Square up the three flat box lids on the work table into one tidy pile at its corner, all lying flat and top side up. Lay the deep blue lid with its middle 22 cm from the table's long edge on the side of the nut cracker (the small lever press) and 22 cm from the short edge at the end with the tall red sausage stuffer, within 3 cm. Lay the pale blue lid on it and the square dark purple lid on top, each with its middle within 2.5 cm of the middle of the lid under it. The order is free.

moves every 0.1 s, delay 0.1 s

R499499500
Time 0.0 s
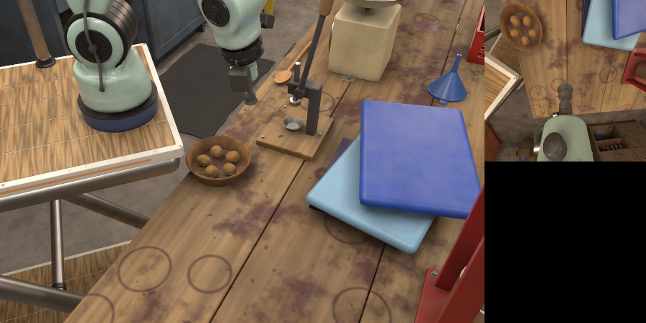C543 R498615415514599509596488475040e442499453

R501500503
R505502507
R512504514500500499500
R520507522500501497500
R528511528501502494500
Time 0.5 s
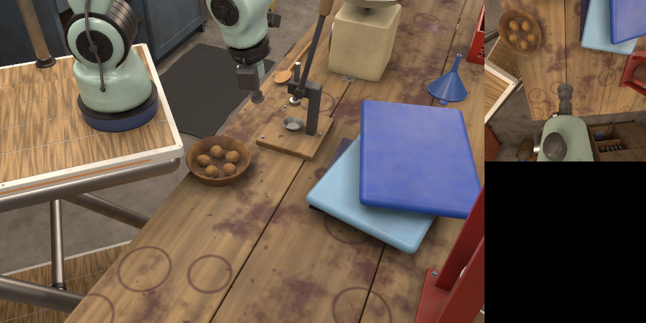C543 R503617420515598509596487475040e444500454

R533513530503504492500
R536514530505506491500
R538514529507507490500
R539515526508509490500
R540515523510510491500
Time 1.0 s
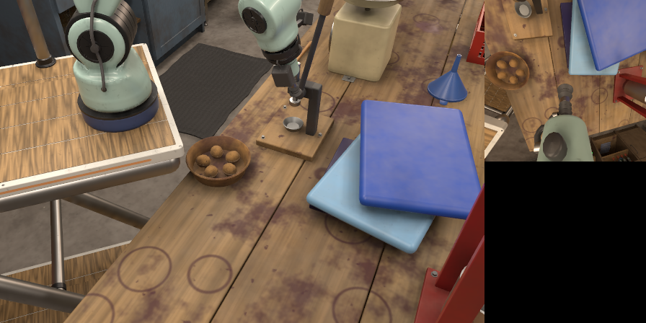C543 R523625435531594514590475463040e457503455

R542516520509510491500
R543516517507510490500
R543517515505510490500
R544517512501511491500
R545517509498512493500
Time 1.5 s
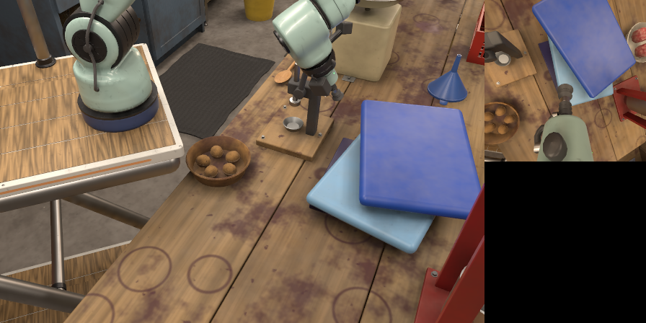C543 R547635445550585517576467444040e476512448

R545517507497512495500
R546517504496512497500
R546517502494512497500e533528495
R546517500493512498500e532531489
R546517495493511499500
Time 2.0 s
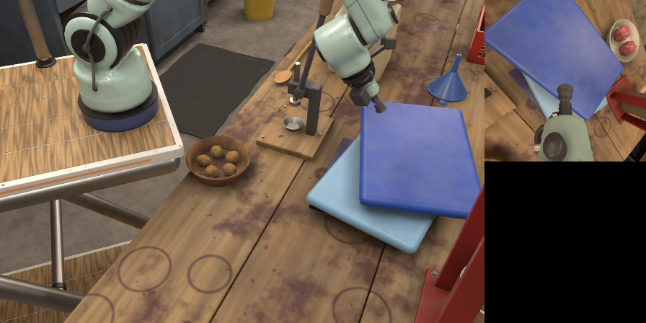C543 R572646448557582497559457432040e494525442

R544516494494508499500
R539514494496505498500
R529511495497502498500
R519506496498501499500
R509502498
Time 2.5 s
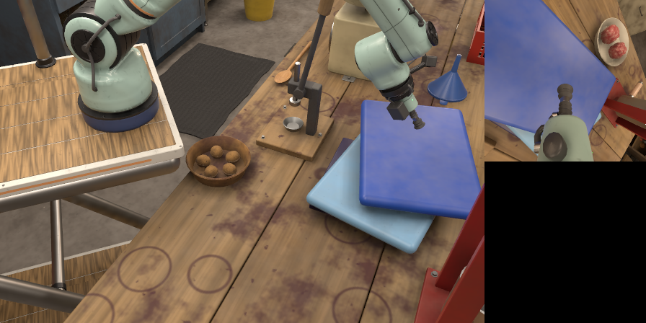C543 R593655444557580484550450429040e508542439

R502500499
hold
hold
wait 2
R499497500
R498497501
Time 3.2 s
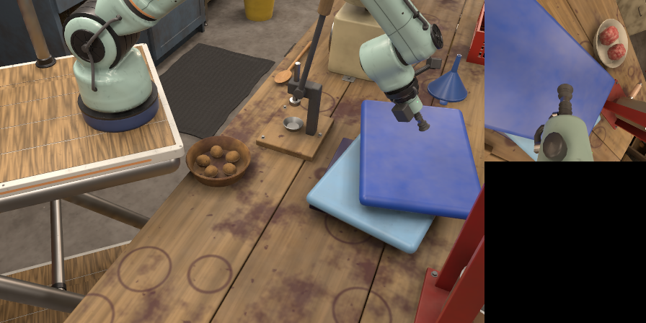C543 R594655444557580483550450429040e509544438

hold
hold
hold
R499500500501500502500
R499502500501500505500
R499505500502500509500
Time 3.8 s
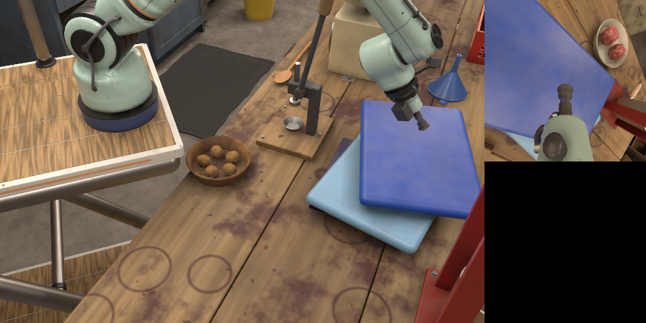C543 R594655444557581483550450429040e509544436

R499508501504500513500
R499510500505500516500
R498511501505500517500
R498511501505499517500
R499511501505499518500
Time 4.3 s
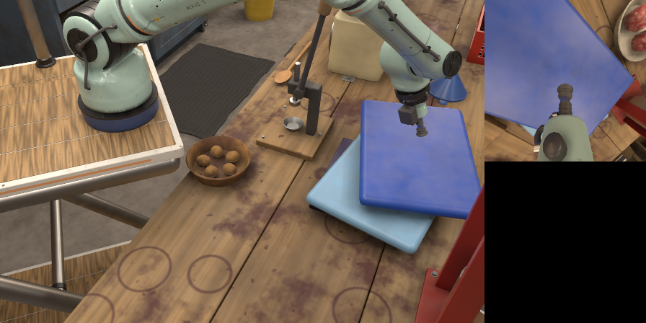C543 R594660444534594490560470426040e511557420

R499511500505500518500
R499511501505500516460
R499510501504500512500
R498510501502500509500
R498510501
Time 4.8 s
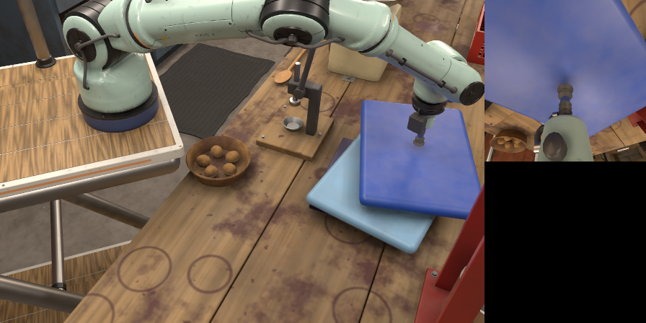C543 R594667444504600499566497425040e516573415

R499509500
R499505500
R499502500500500500500
hold
hold
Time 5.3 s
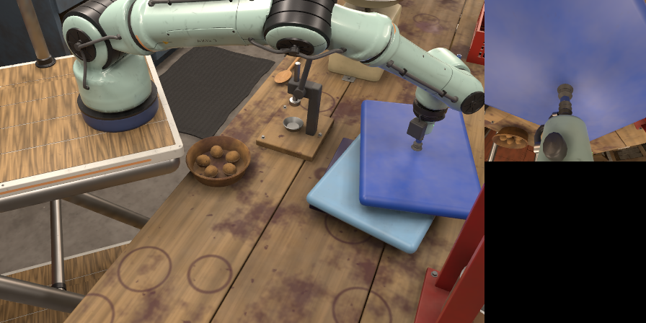C543 R594671444500600500566500425000e517577416

R499497500
R499492500
R500482500
R499476501
R499478501
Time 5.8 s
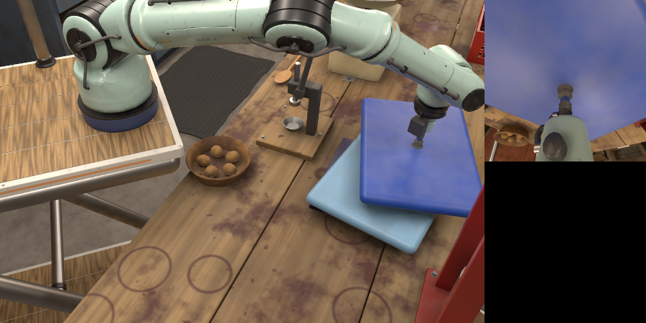C543 R594668444500600500566500425000e517575416

R499484500
R499491500
hold
hold
hold
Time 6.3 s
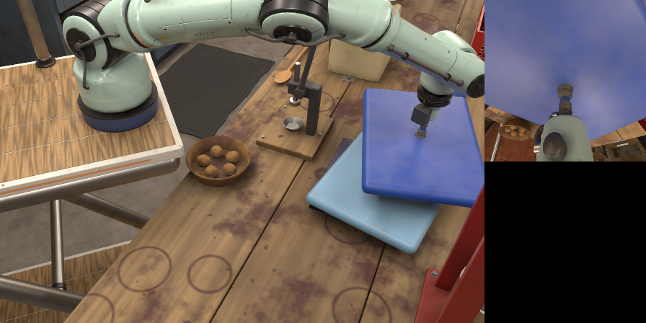C543 R594661444500600500566500425000e515571415

R495497498
R490496495500502500500
R482494490500505500500
R474493486500509500500
R467491481500513500500
R461490478500515500500
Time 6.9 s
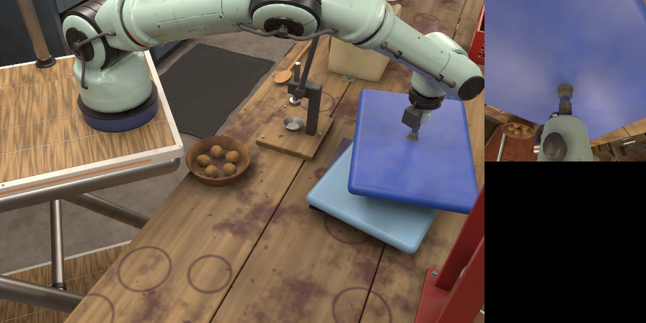C543 R587660440500600500560500420000e511565411

R457490476500512500500
R455491474500507500500
R454491474e469473482
R454492474e468475484
R454493474500500501500
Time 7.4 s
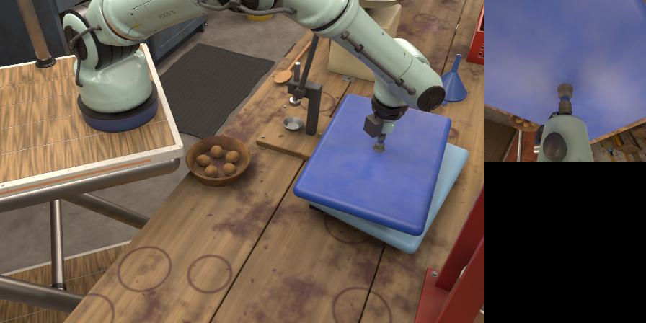C543 R563656427501600500544500410000e495550400

R454493474
R454494474
R454496474
R454498473
R455500473
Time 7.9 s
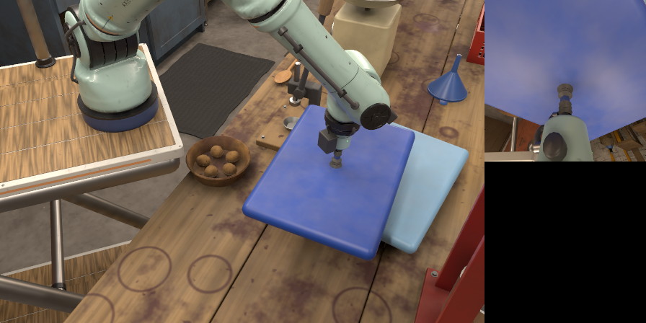C543 R538654413500600500545500410000e475539392

R455503472
R456505472
R457507471
R458509471
R458511470
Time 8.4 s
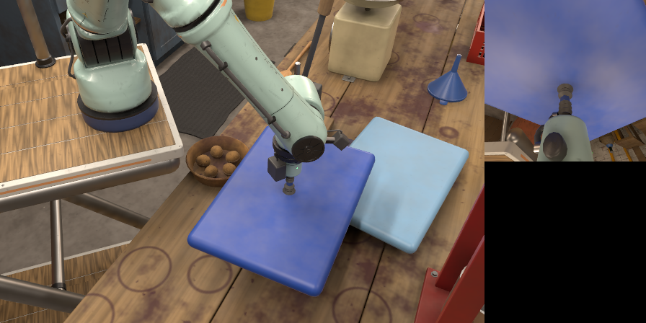C543 R516656399500600500545500411000e457535384

R459513470
R460514469
R461516469
R463518470
R465521472
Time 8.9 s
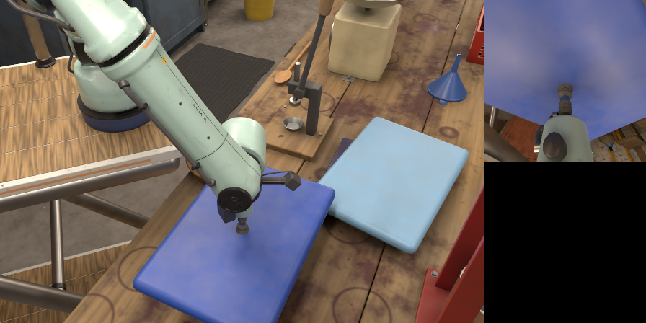C543 R493664382500600500545500411000e440539376

R471528477
R479533485
R489529492
R495522497
R498516500
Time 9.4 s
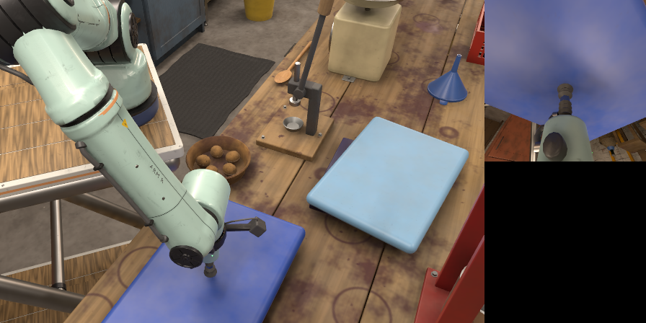C543 R478680370500600501544501410000e434550368

R499510501
R500504501
hold
hold
R500501501500500500530
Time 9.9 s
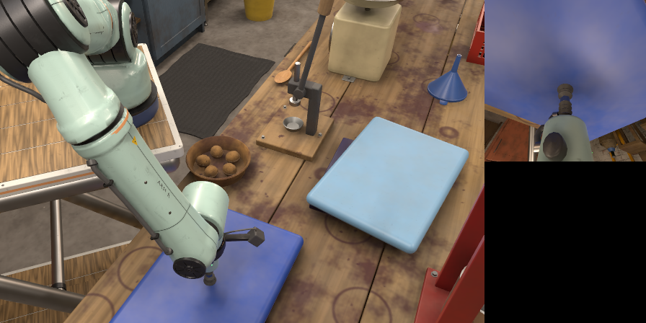C543 R477686369500600500544500410000e437554366

R500499500
R500497500
R499493501
R499483502
R500472502
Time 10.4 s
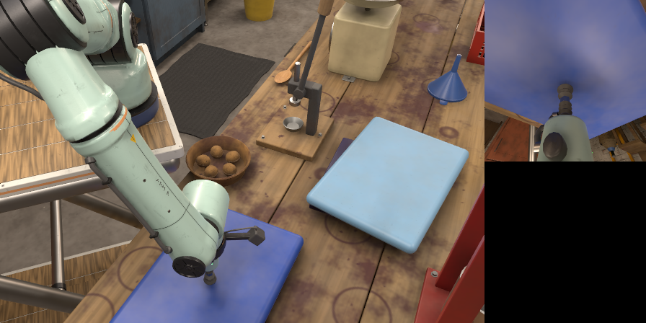C543 R478684369500600500544500410040e436553367

R504461504499500498500
R512456509498500495500
R524463517498500491500
R535475524497500487500
R541485529498500485500
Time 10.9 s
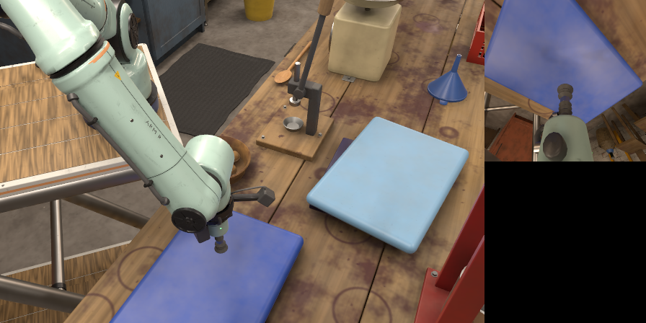C543 R486665375510599497544493410040e431539375

R543490531499500483500
R543491530500500482500
R543491531502499482500
R544493531503499482500e551490530
R543494531503499484500e551494531
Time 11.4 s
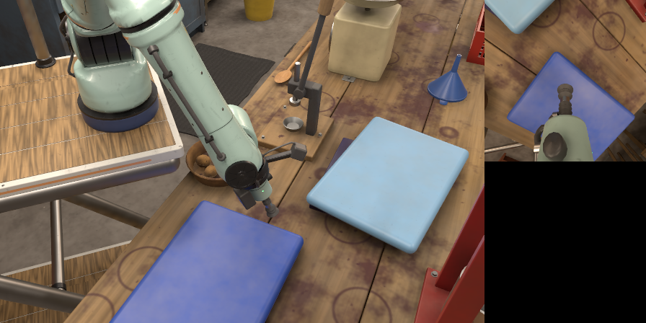C543 R510660391541591497540479411040e450531386

R543495530502499488500
R543496530502499493500
R544498530502500496500
R544500530501500498500e533506520
R543501531e532508521
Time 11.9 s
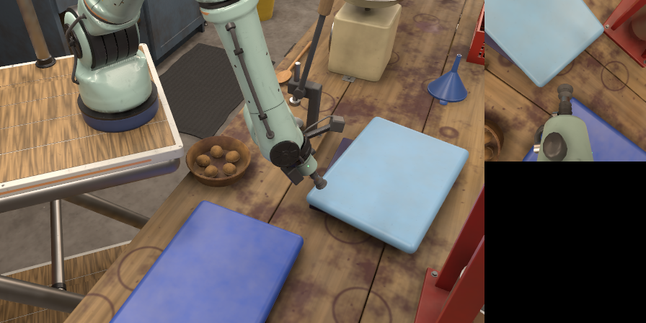C543 R533659405554584501537477410040e474531399

R543502531500500498500
R543503531
R543504530500500498500
R542505530
R542506530
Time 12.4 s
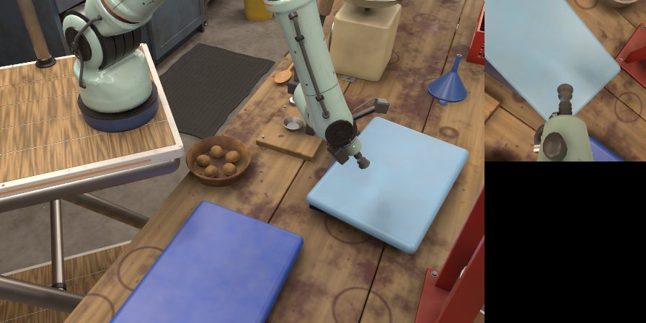C543 R560662423557582501537476410040e492536412

R539507528501500498500
R535506525502499498500
R525504518
R514502511501500499500e510507511
R506500505
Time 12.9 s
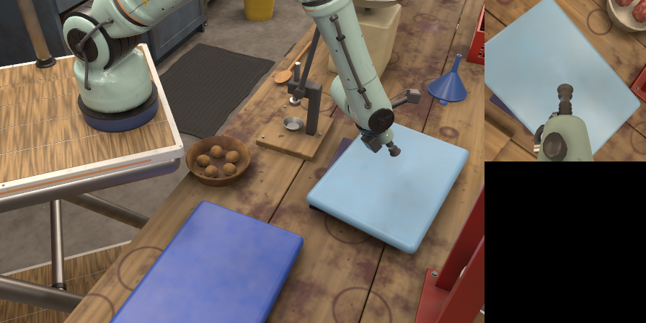C543 R578665435558582503537477410040e504544421

hold
hold
hold
R499500501500500502500
R499502501499500505500
R498505500499500509500
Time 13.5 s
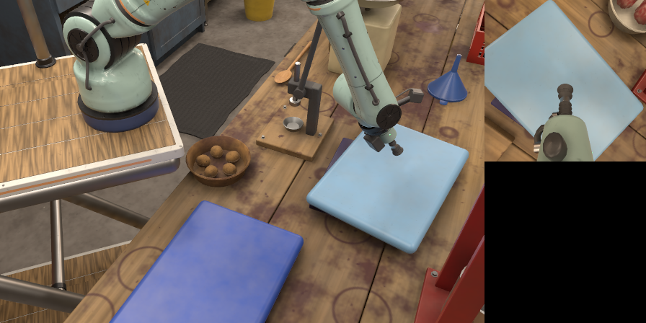C543 R580666436558581504537478410040e506546423

R499507500499500513500
R499509500499500516500
R499510501499500518500
R499511501498500518500
R498511500498500518500
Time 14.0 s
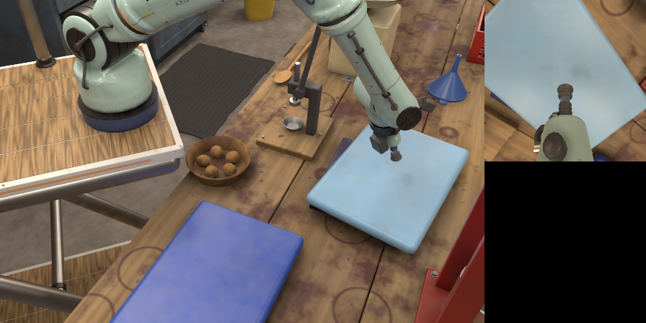C543 R580671436534594502542487410040e507553415

R498510501499500518500e510526494
R499510500499500517460e511527496
R499510500499500513500e510523500
R499509502499500508500e508518500
R498510500499500504500e505515498
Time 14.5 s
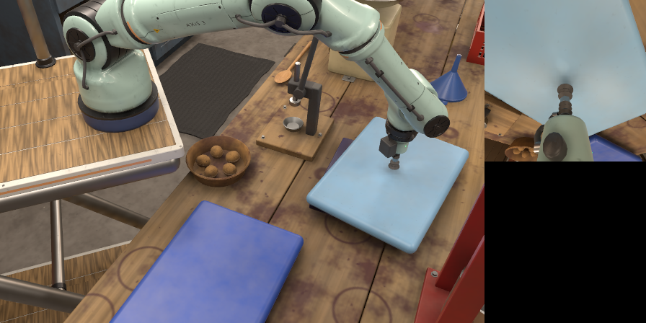C543 R580678436504600501544499410040e512566413

R498510500e503512497
R499505500500500500500
hold
hold
R499497501
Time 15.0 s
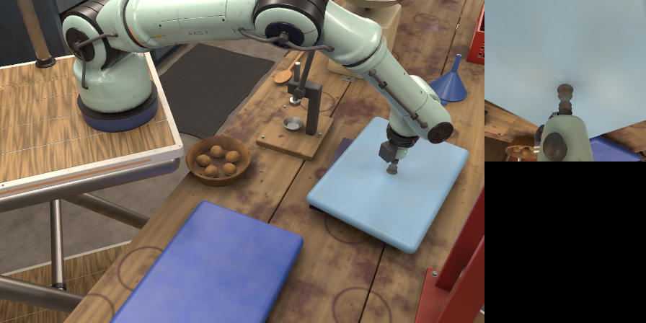C543 R580681436500600500544500410000e514571412

R499492501
R499482501
R499476500
R500478500
R500484501
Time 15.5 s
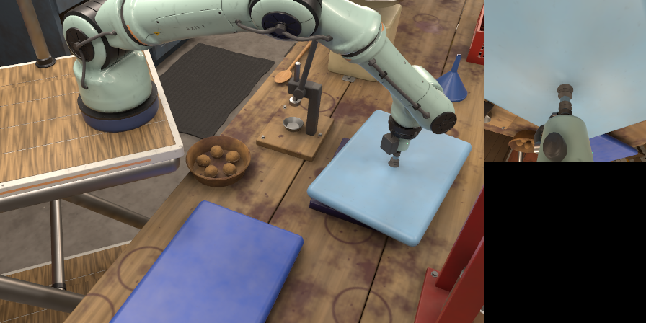C543 R580674436500600500544500410000e512567412

R499491501
R499496500
hold
hold
R495497498
R490497494
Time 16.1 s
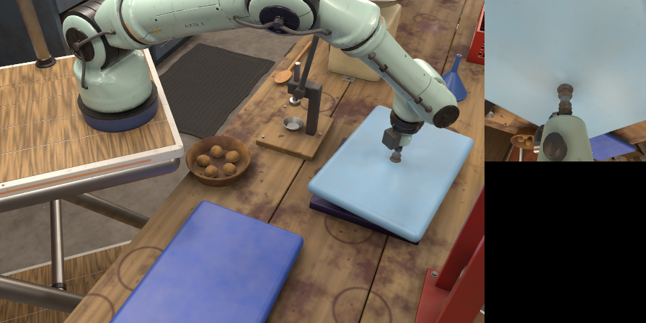C543 R580672436500600500544500410000e511565412

R482496489
R475495483500499500500
R467494478500498500500
R460494474500497500500
R457494472500497500500
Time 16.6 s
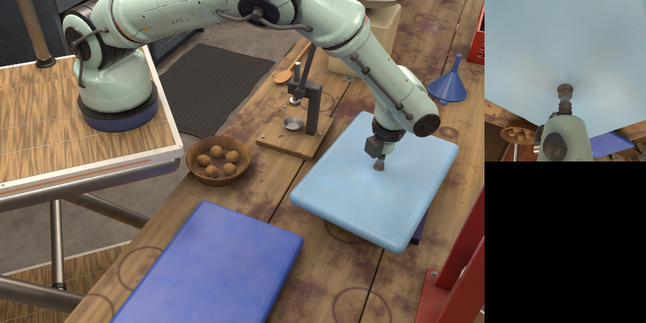C543 R566671427500600500546500411000e504559405

R457494472500497501500
R457494472500496501500
R457495472500496500500
R456497472500496500500e470485483
R457497472500496500500e470487484
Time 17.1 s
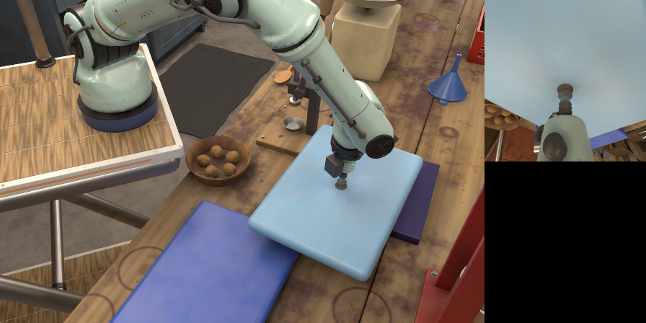C543 R545669413500600500552500415000e488549393

R457497472500496500500e469489483
R456498471500497500500e467491483
R457498471500497500500e467492484
R457498472
R457498472500499501500
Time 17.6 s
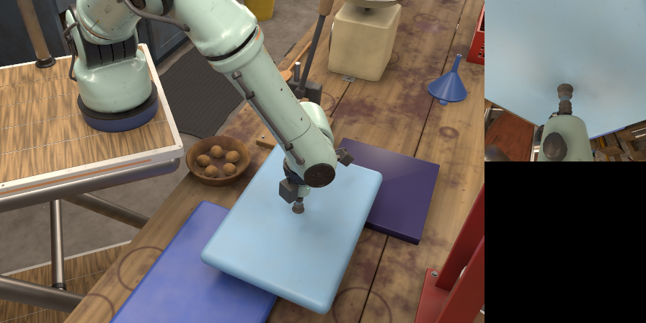C543 R519669396500600500559500419000e470543384

R456498471
R457498472
R457498472
R457499472
R457499472
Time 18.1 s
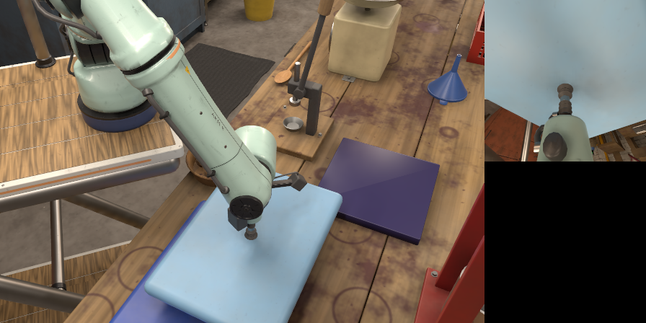C543 R495669381500600500559501420000e449540377

R459500474
R465503477
R477510485
R488515493
R496514499
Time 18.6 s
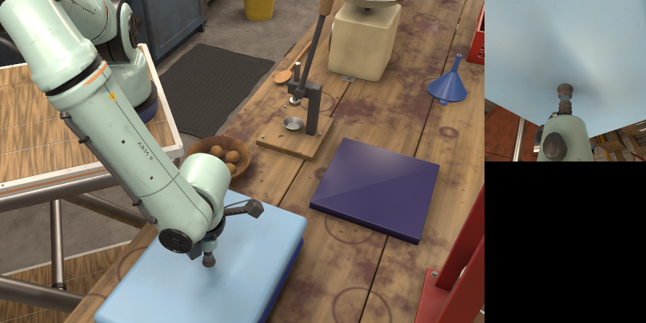C543 R477672369500600500559501419000e431542373

R499510500
hold
R500501500
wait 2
R500501500500500499530
R500499500
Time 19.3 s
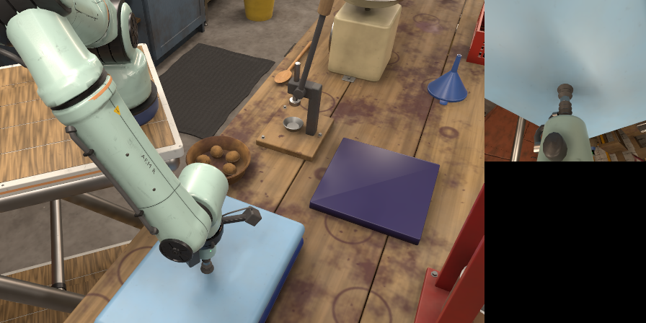C543 R477676369500600500559500419000e433545371

R500497500
R501493501
R502483503
R505474506
R516472514499500499500
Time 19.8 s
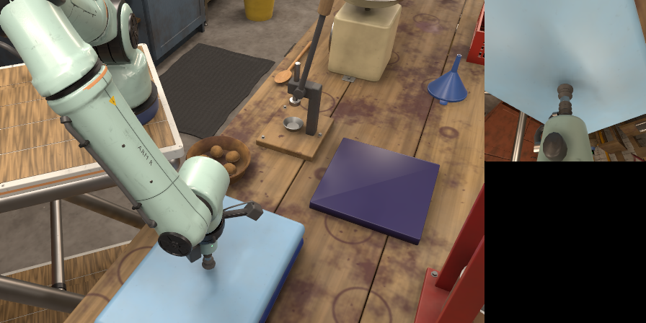C543 R478671369500600500559500419040e431543372

R529475523499500496500
R539485529498500491500
R542494532498500487500
R543498533499500484500
R542499532500500482500
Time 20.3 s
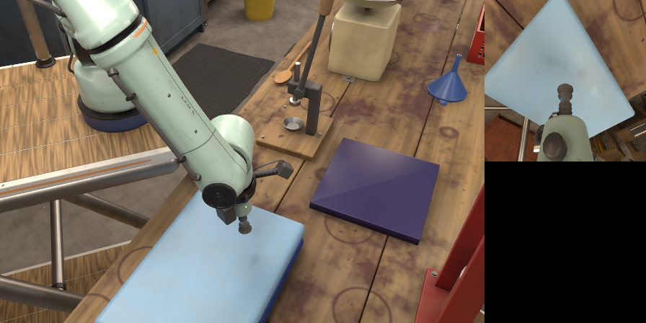C543 R497663383515599497558489420040e440535380

R542499533502499481500
R542499533503499482500
R542500532503500483500e554496532
R542500532502500484500e551501531
R542501532501499488500
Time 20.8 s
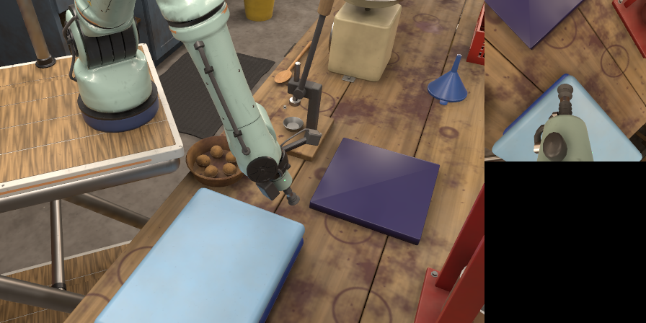C543 R521663400547588501552473419040e465532391

R542502532501499493500
R542504532501500496500
R542506532
R542507533500500499500e534512526
R541508532500500498500e532514525
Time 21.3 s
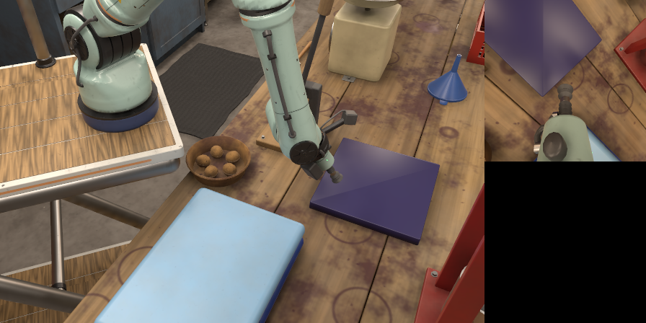C543 R546666418555583502550469419040e487536406

R540511531e534515531
R540513531e535516540
R537513529500500498500e531517536
R532513526e524518528
R523509518501500499500e517514519
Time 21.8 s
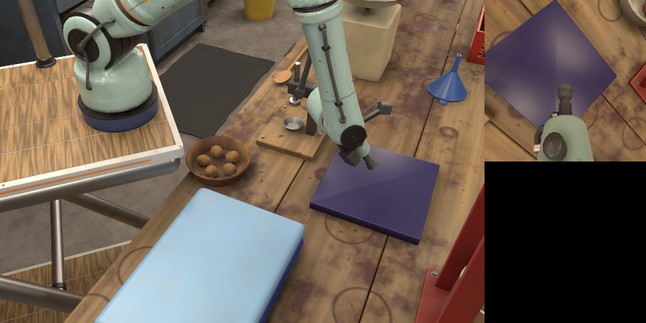C543 R568673433557582503549468419040e505545423

R514505511e510509511
R505502504e504505504
Re501501501
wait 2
R499499501
hold
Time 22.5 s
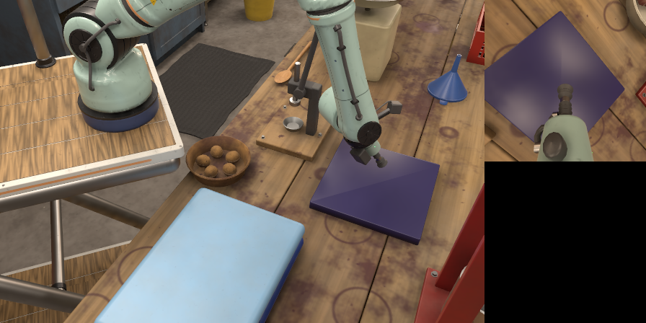C543 R574676438558582503549469419040e510550428

R498500500500500502500
R498501500500500505500
R499505500500500509500
R499508501499499513500
R499510500498500516500
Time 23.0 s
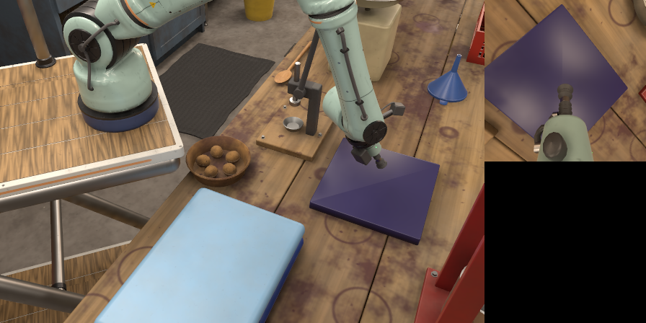C543 R574677438553585503551472419040e510551425

R499510500498500517500
R499511501499500518500
R499510501499500518500
R499510501499500517500e507525490
R499510501499500516460e508526493
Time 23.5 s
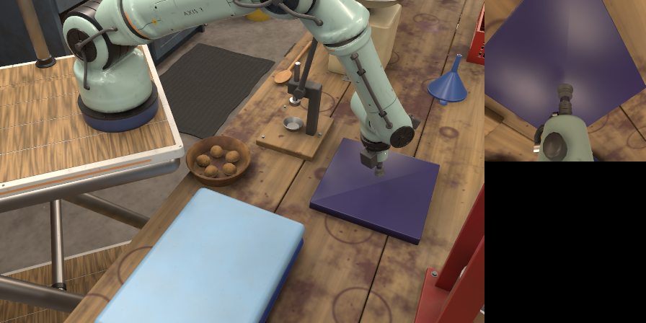C543 R574684438521598501558489419040e512561416

R498510500499500513500e508523497
R498509501499500509500e506519499
R499510500e504515498
R499510500500500501500e503513497
Re501507498
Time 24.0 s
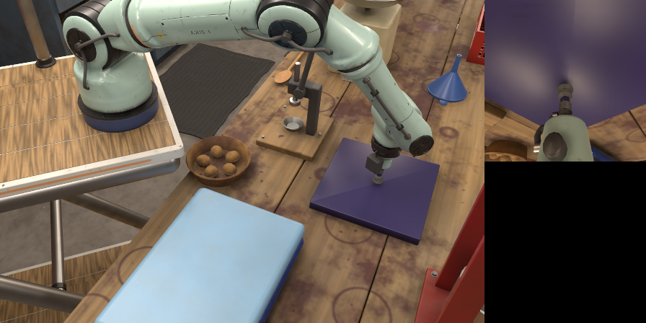C543 R574691438500600500559500419000e515573413

R499501501
hold
hold
R499496501
R499490501
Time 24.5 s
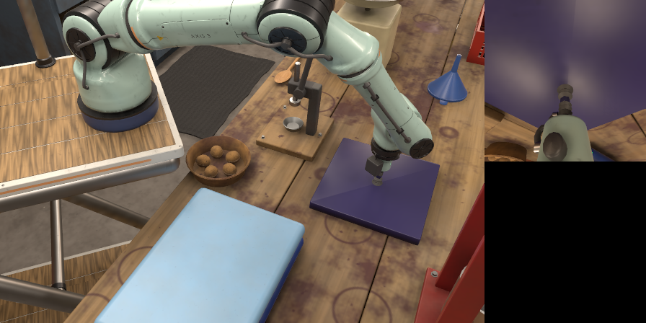C543 R574692438500600500559500419000e515574413

R499479500
R499470500
R499465500
R499467500
R499476500
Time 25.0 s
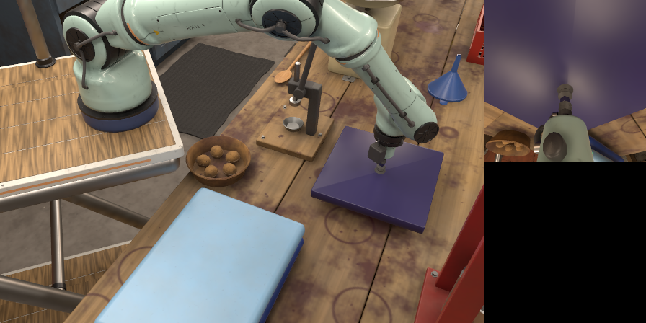C543 R573680438500600500559500419000e512566412

R499485501
R500492501
hold
hold
hold
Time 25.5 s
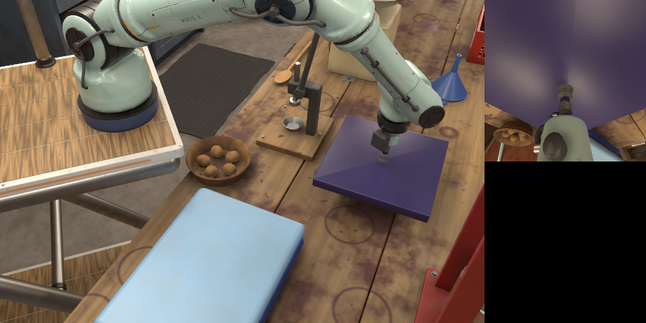C543 R574673438500600500559500419000e510561412

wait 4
R495497497
R490493494
R483488488
R475485482
R466484476
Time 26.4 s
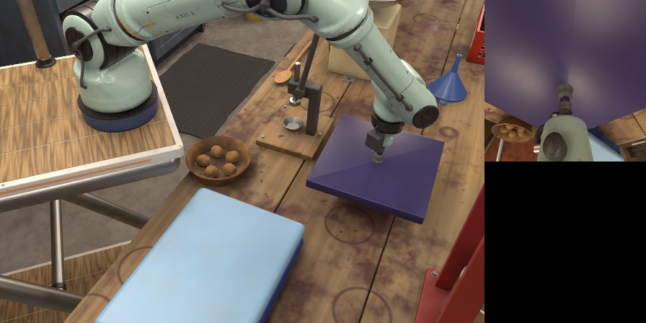C543 R568670434500600500559500419000e506558410

R460484472
R457486469
R456490468e468478483
R455494468
R455497469
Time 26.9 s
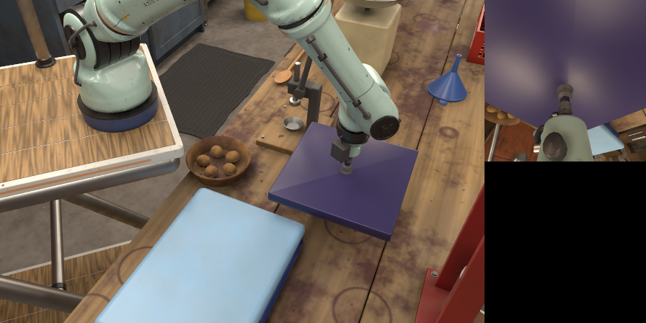C543 R548664419500600500559500419000e490545399

R456499469
R456499468
R455499468
R455499468
R456499469
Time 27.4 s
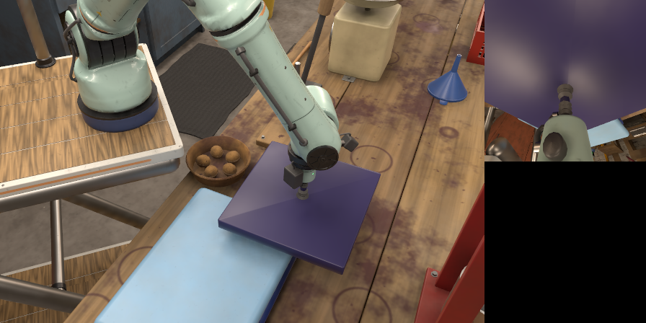C543 R521663400500600500559500419000e471538389

R455499469
R455499468
R455499468
R456499469
R456499469499501500500
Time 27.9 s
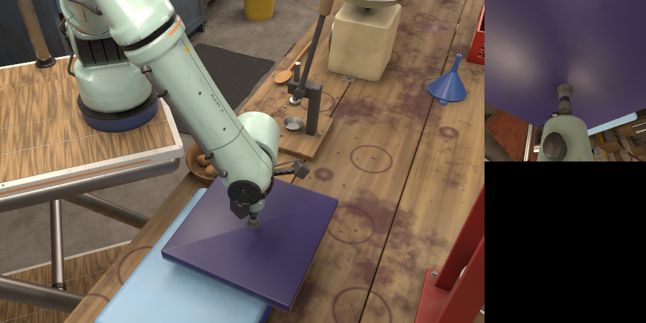C543 R499663385500600501559500419000e449535382

R458500470e464498494
R462502473e468502494
R474510481e481508491
R485517490e496512490
R494516497e505511492
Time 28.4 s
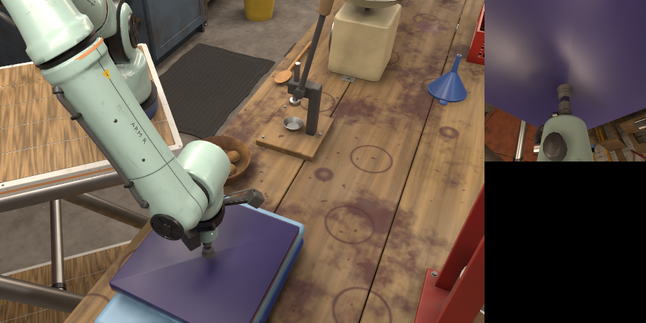C543 R478667370500600500559500419000e431537377

R498511499e507508494
R500506500e505505497
Re502502499
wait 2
R500500501500500500530
R500499501
R500497501
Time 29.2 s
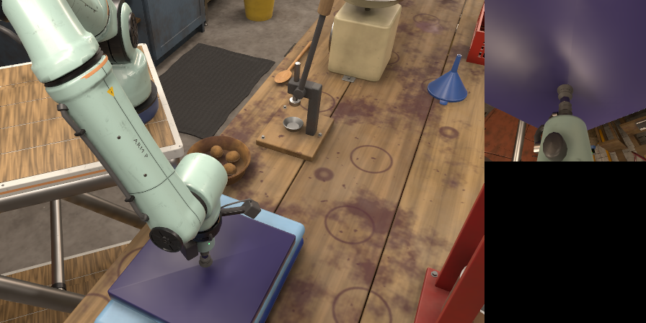C543 R477671369500600500559500419000e433540375

R500494500
R500487500
R501480500499500499500
R505472500494500496500
R510468500489500493500
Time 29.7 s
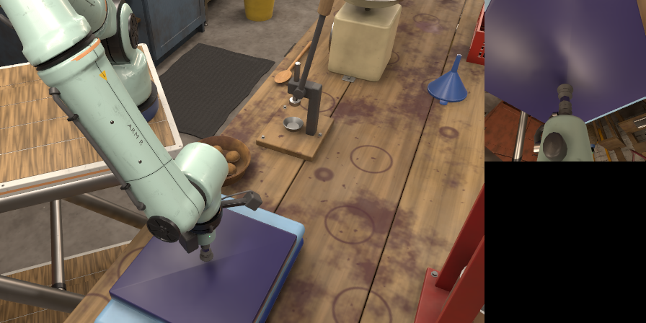C543 R477664369501600498558498419040e430537377

R519468500487500491500
R525472498487500490500
R529477497487500489500
R531481497487499489500
R528484498490499490500
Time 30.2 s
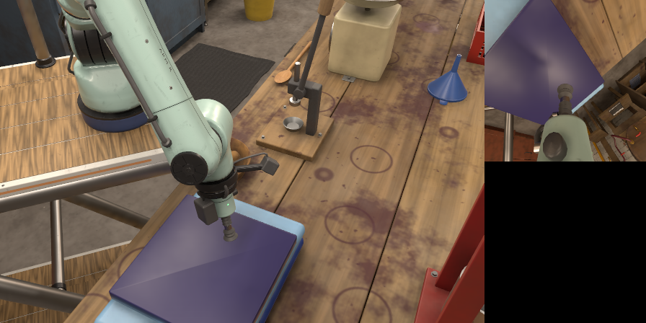C543 R490650367519595474555468423040e440521394

R522487499492500491500
R517489499493500493500e545493539
R514490500495500495500e529496528
R507493498497500497500
R503497499498500498500
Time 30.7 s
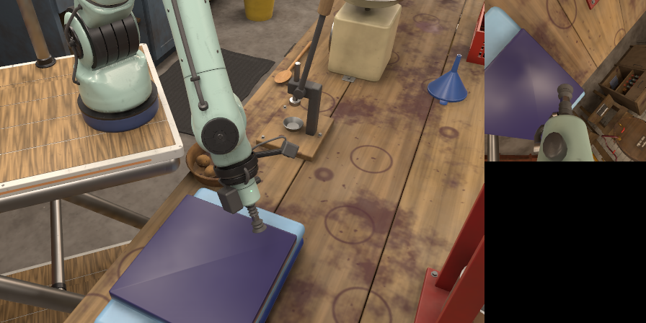C543 R501644366531587463551451429040e462516412

hold
hold
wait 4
R499498501
hold
hold
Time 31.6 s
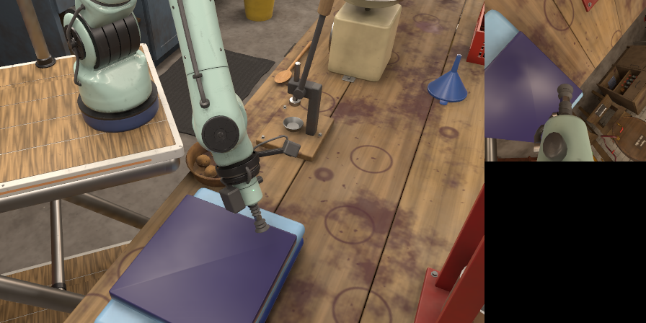C543 R502644366532587461550450429040e465516414

hold
hold
hold
hold
hold
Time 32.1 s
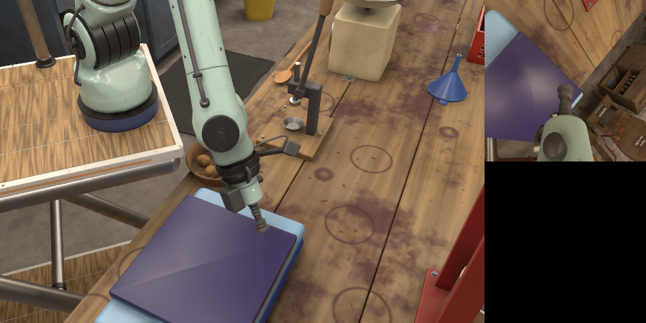C543 R502644366532587461550450429040e464516415

hold
hold
hold
hold
hold
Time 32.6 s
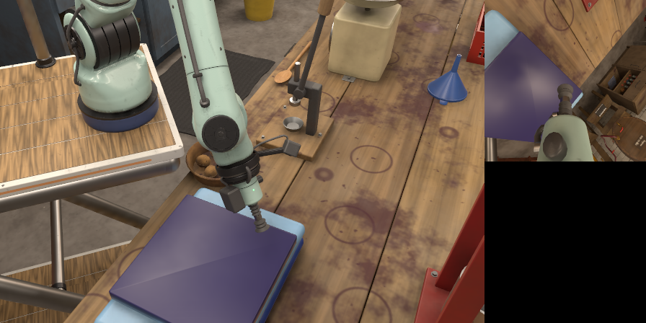C543 R502644366532587461550450429040e464516415

done
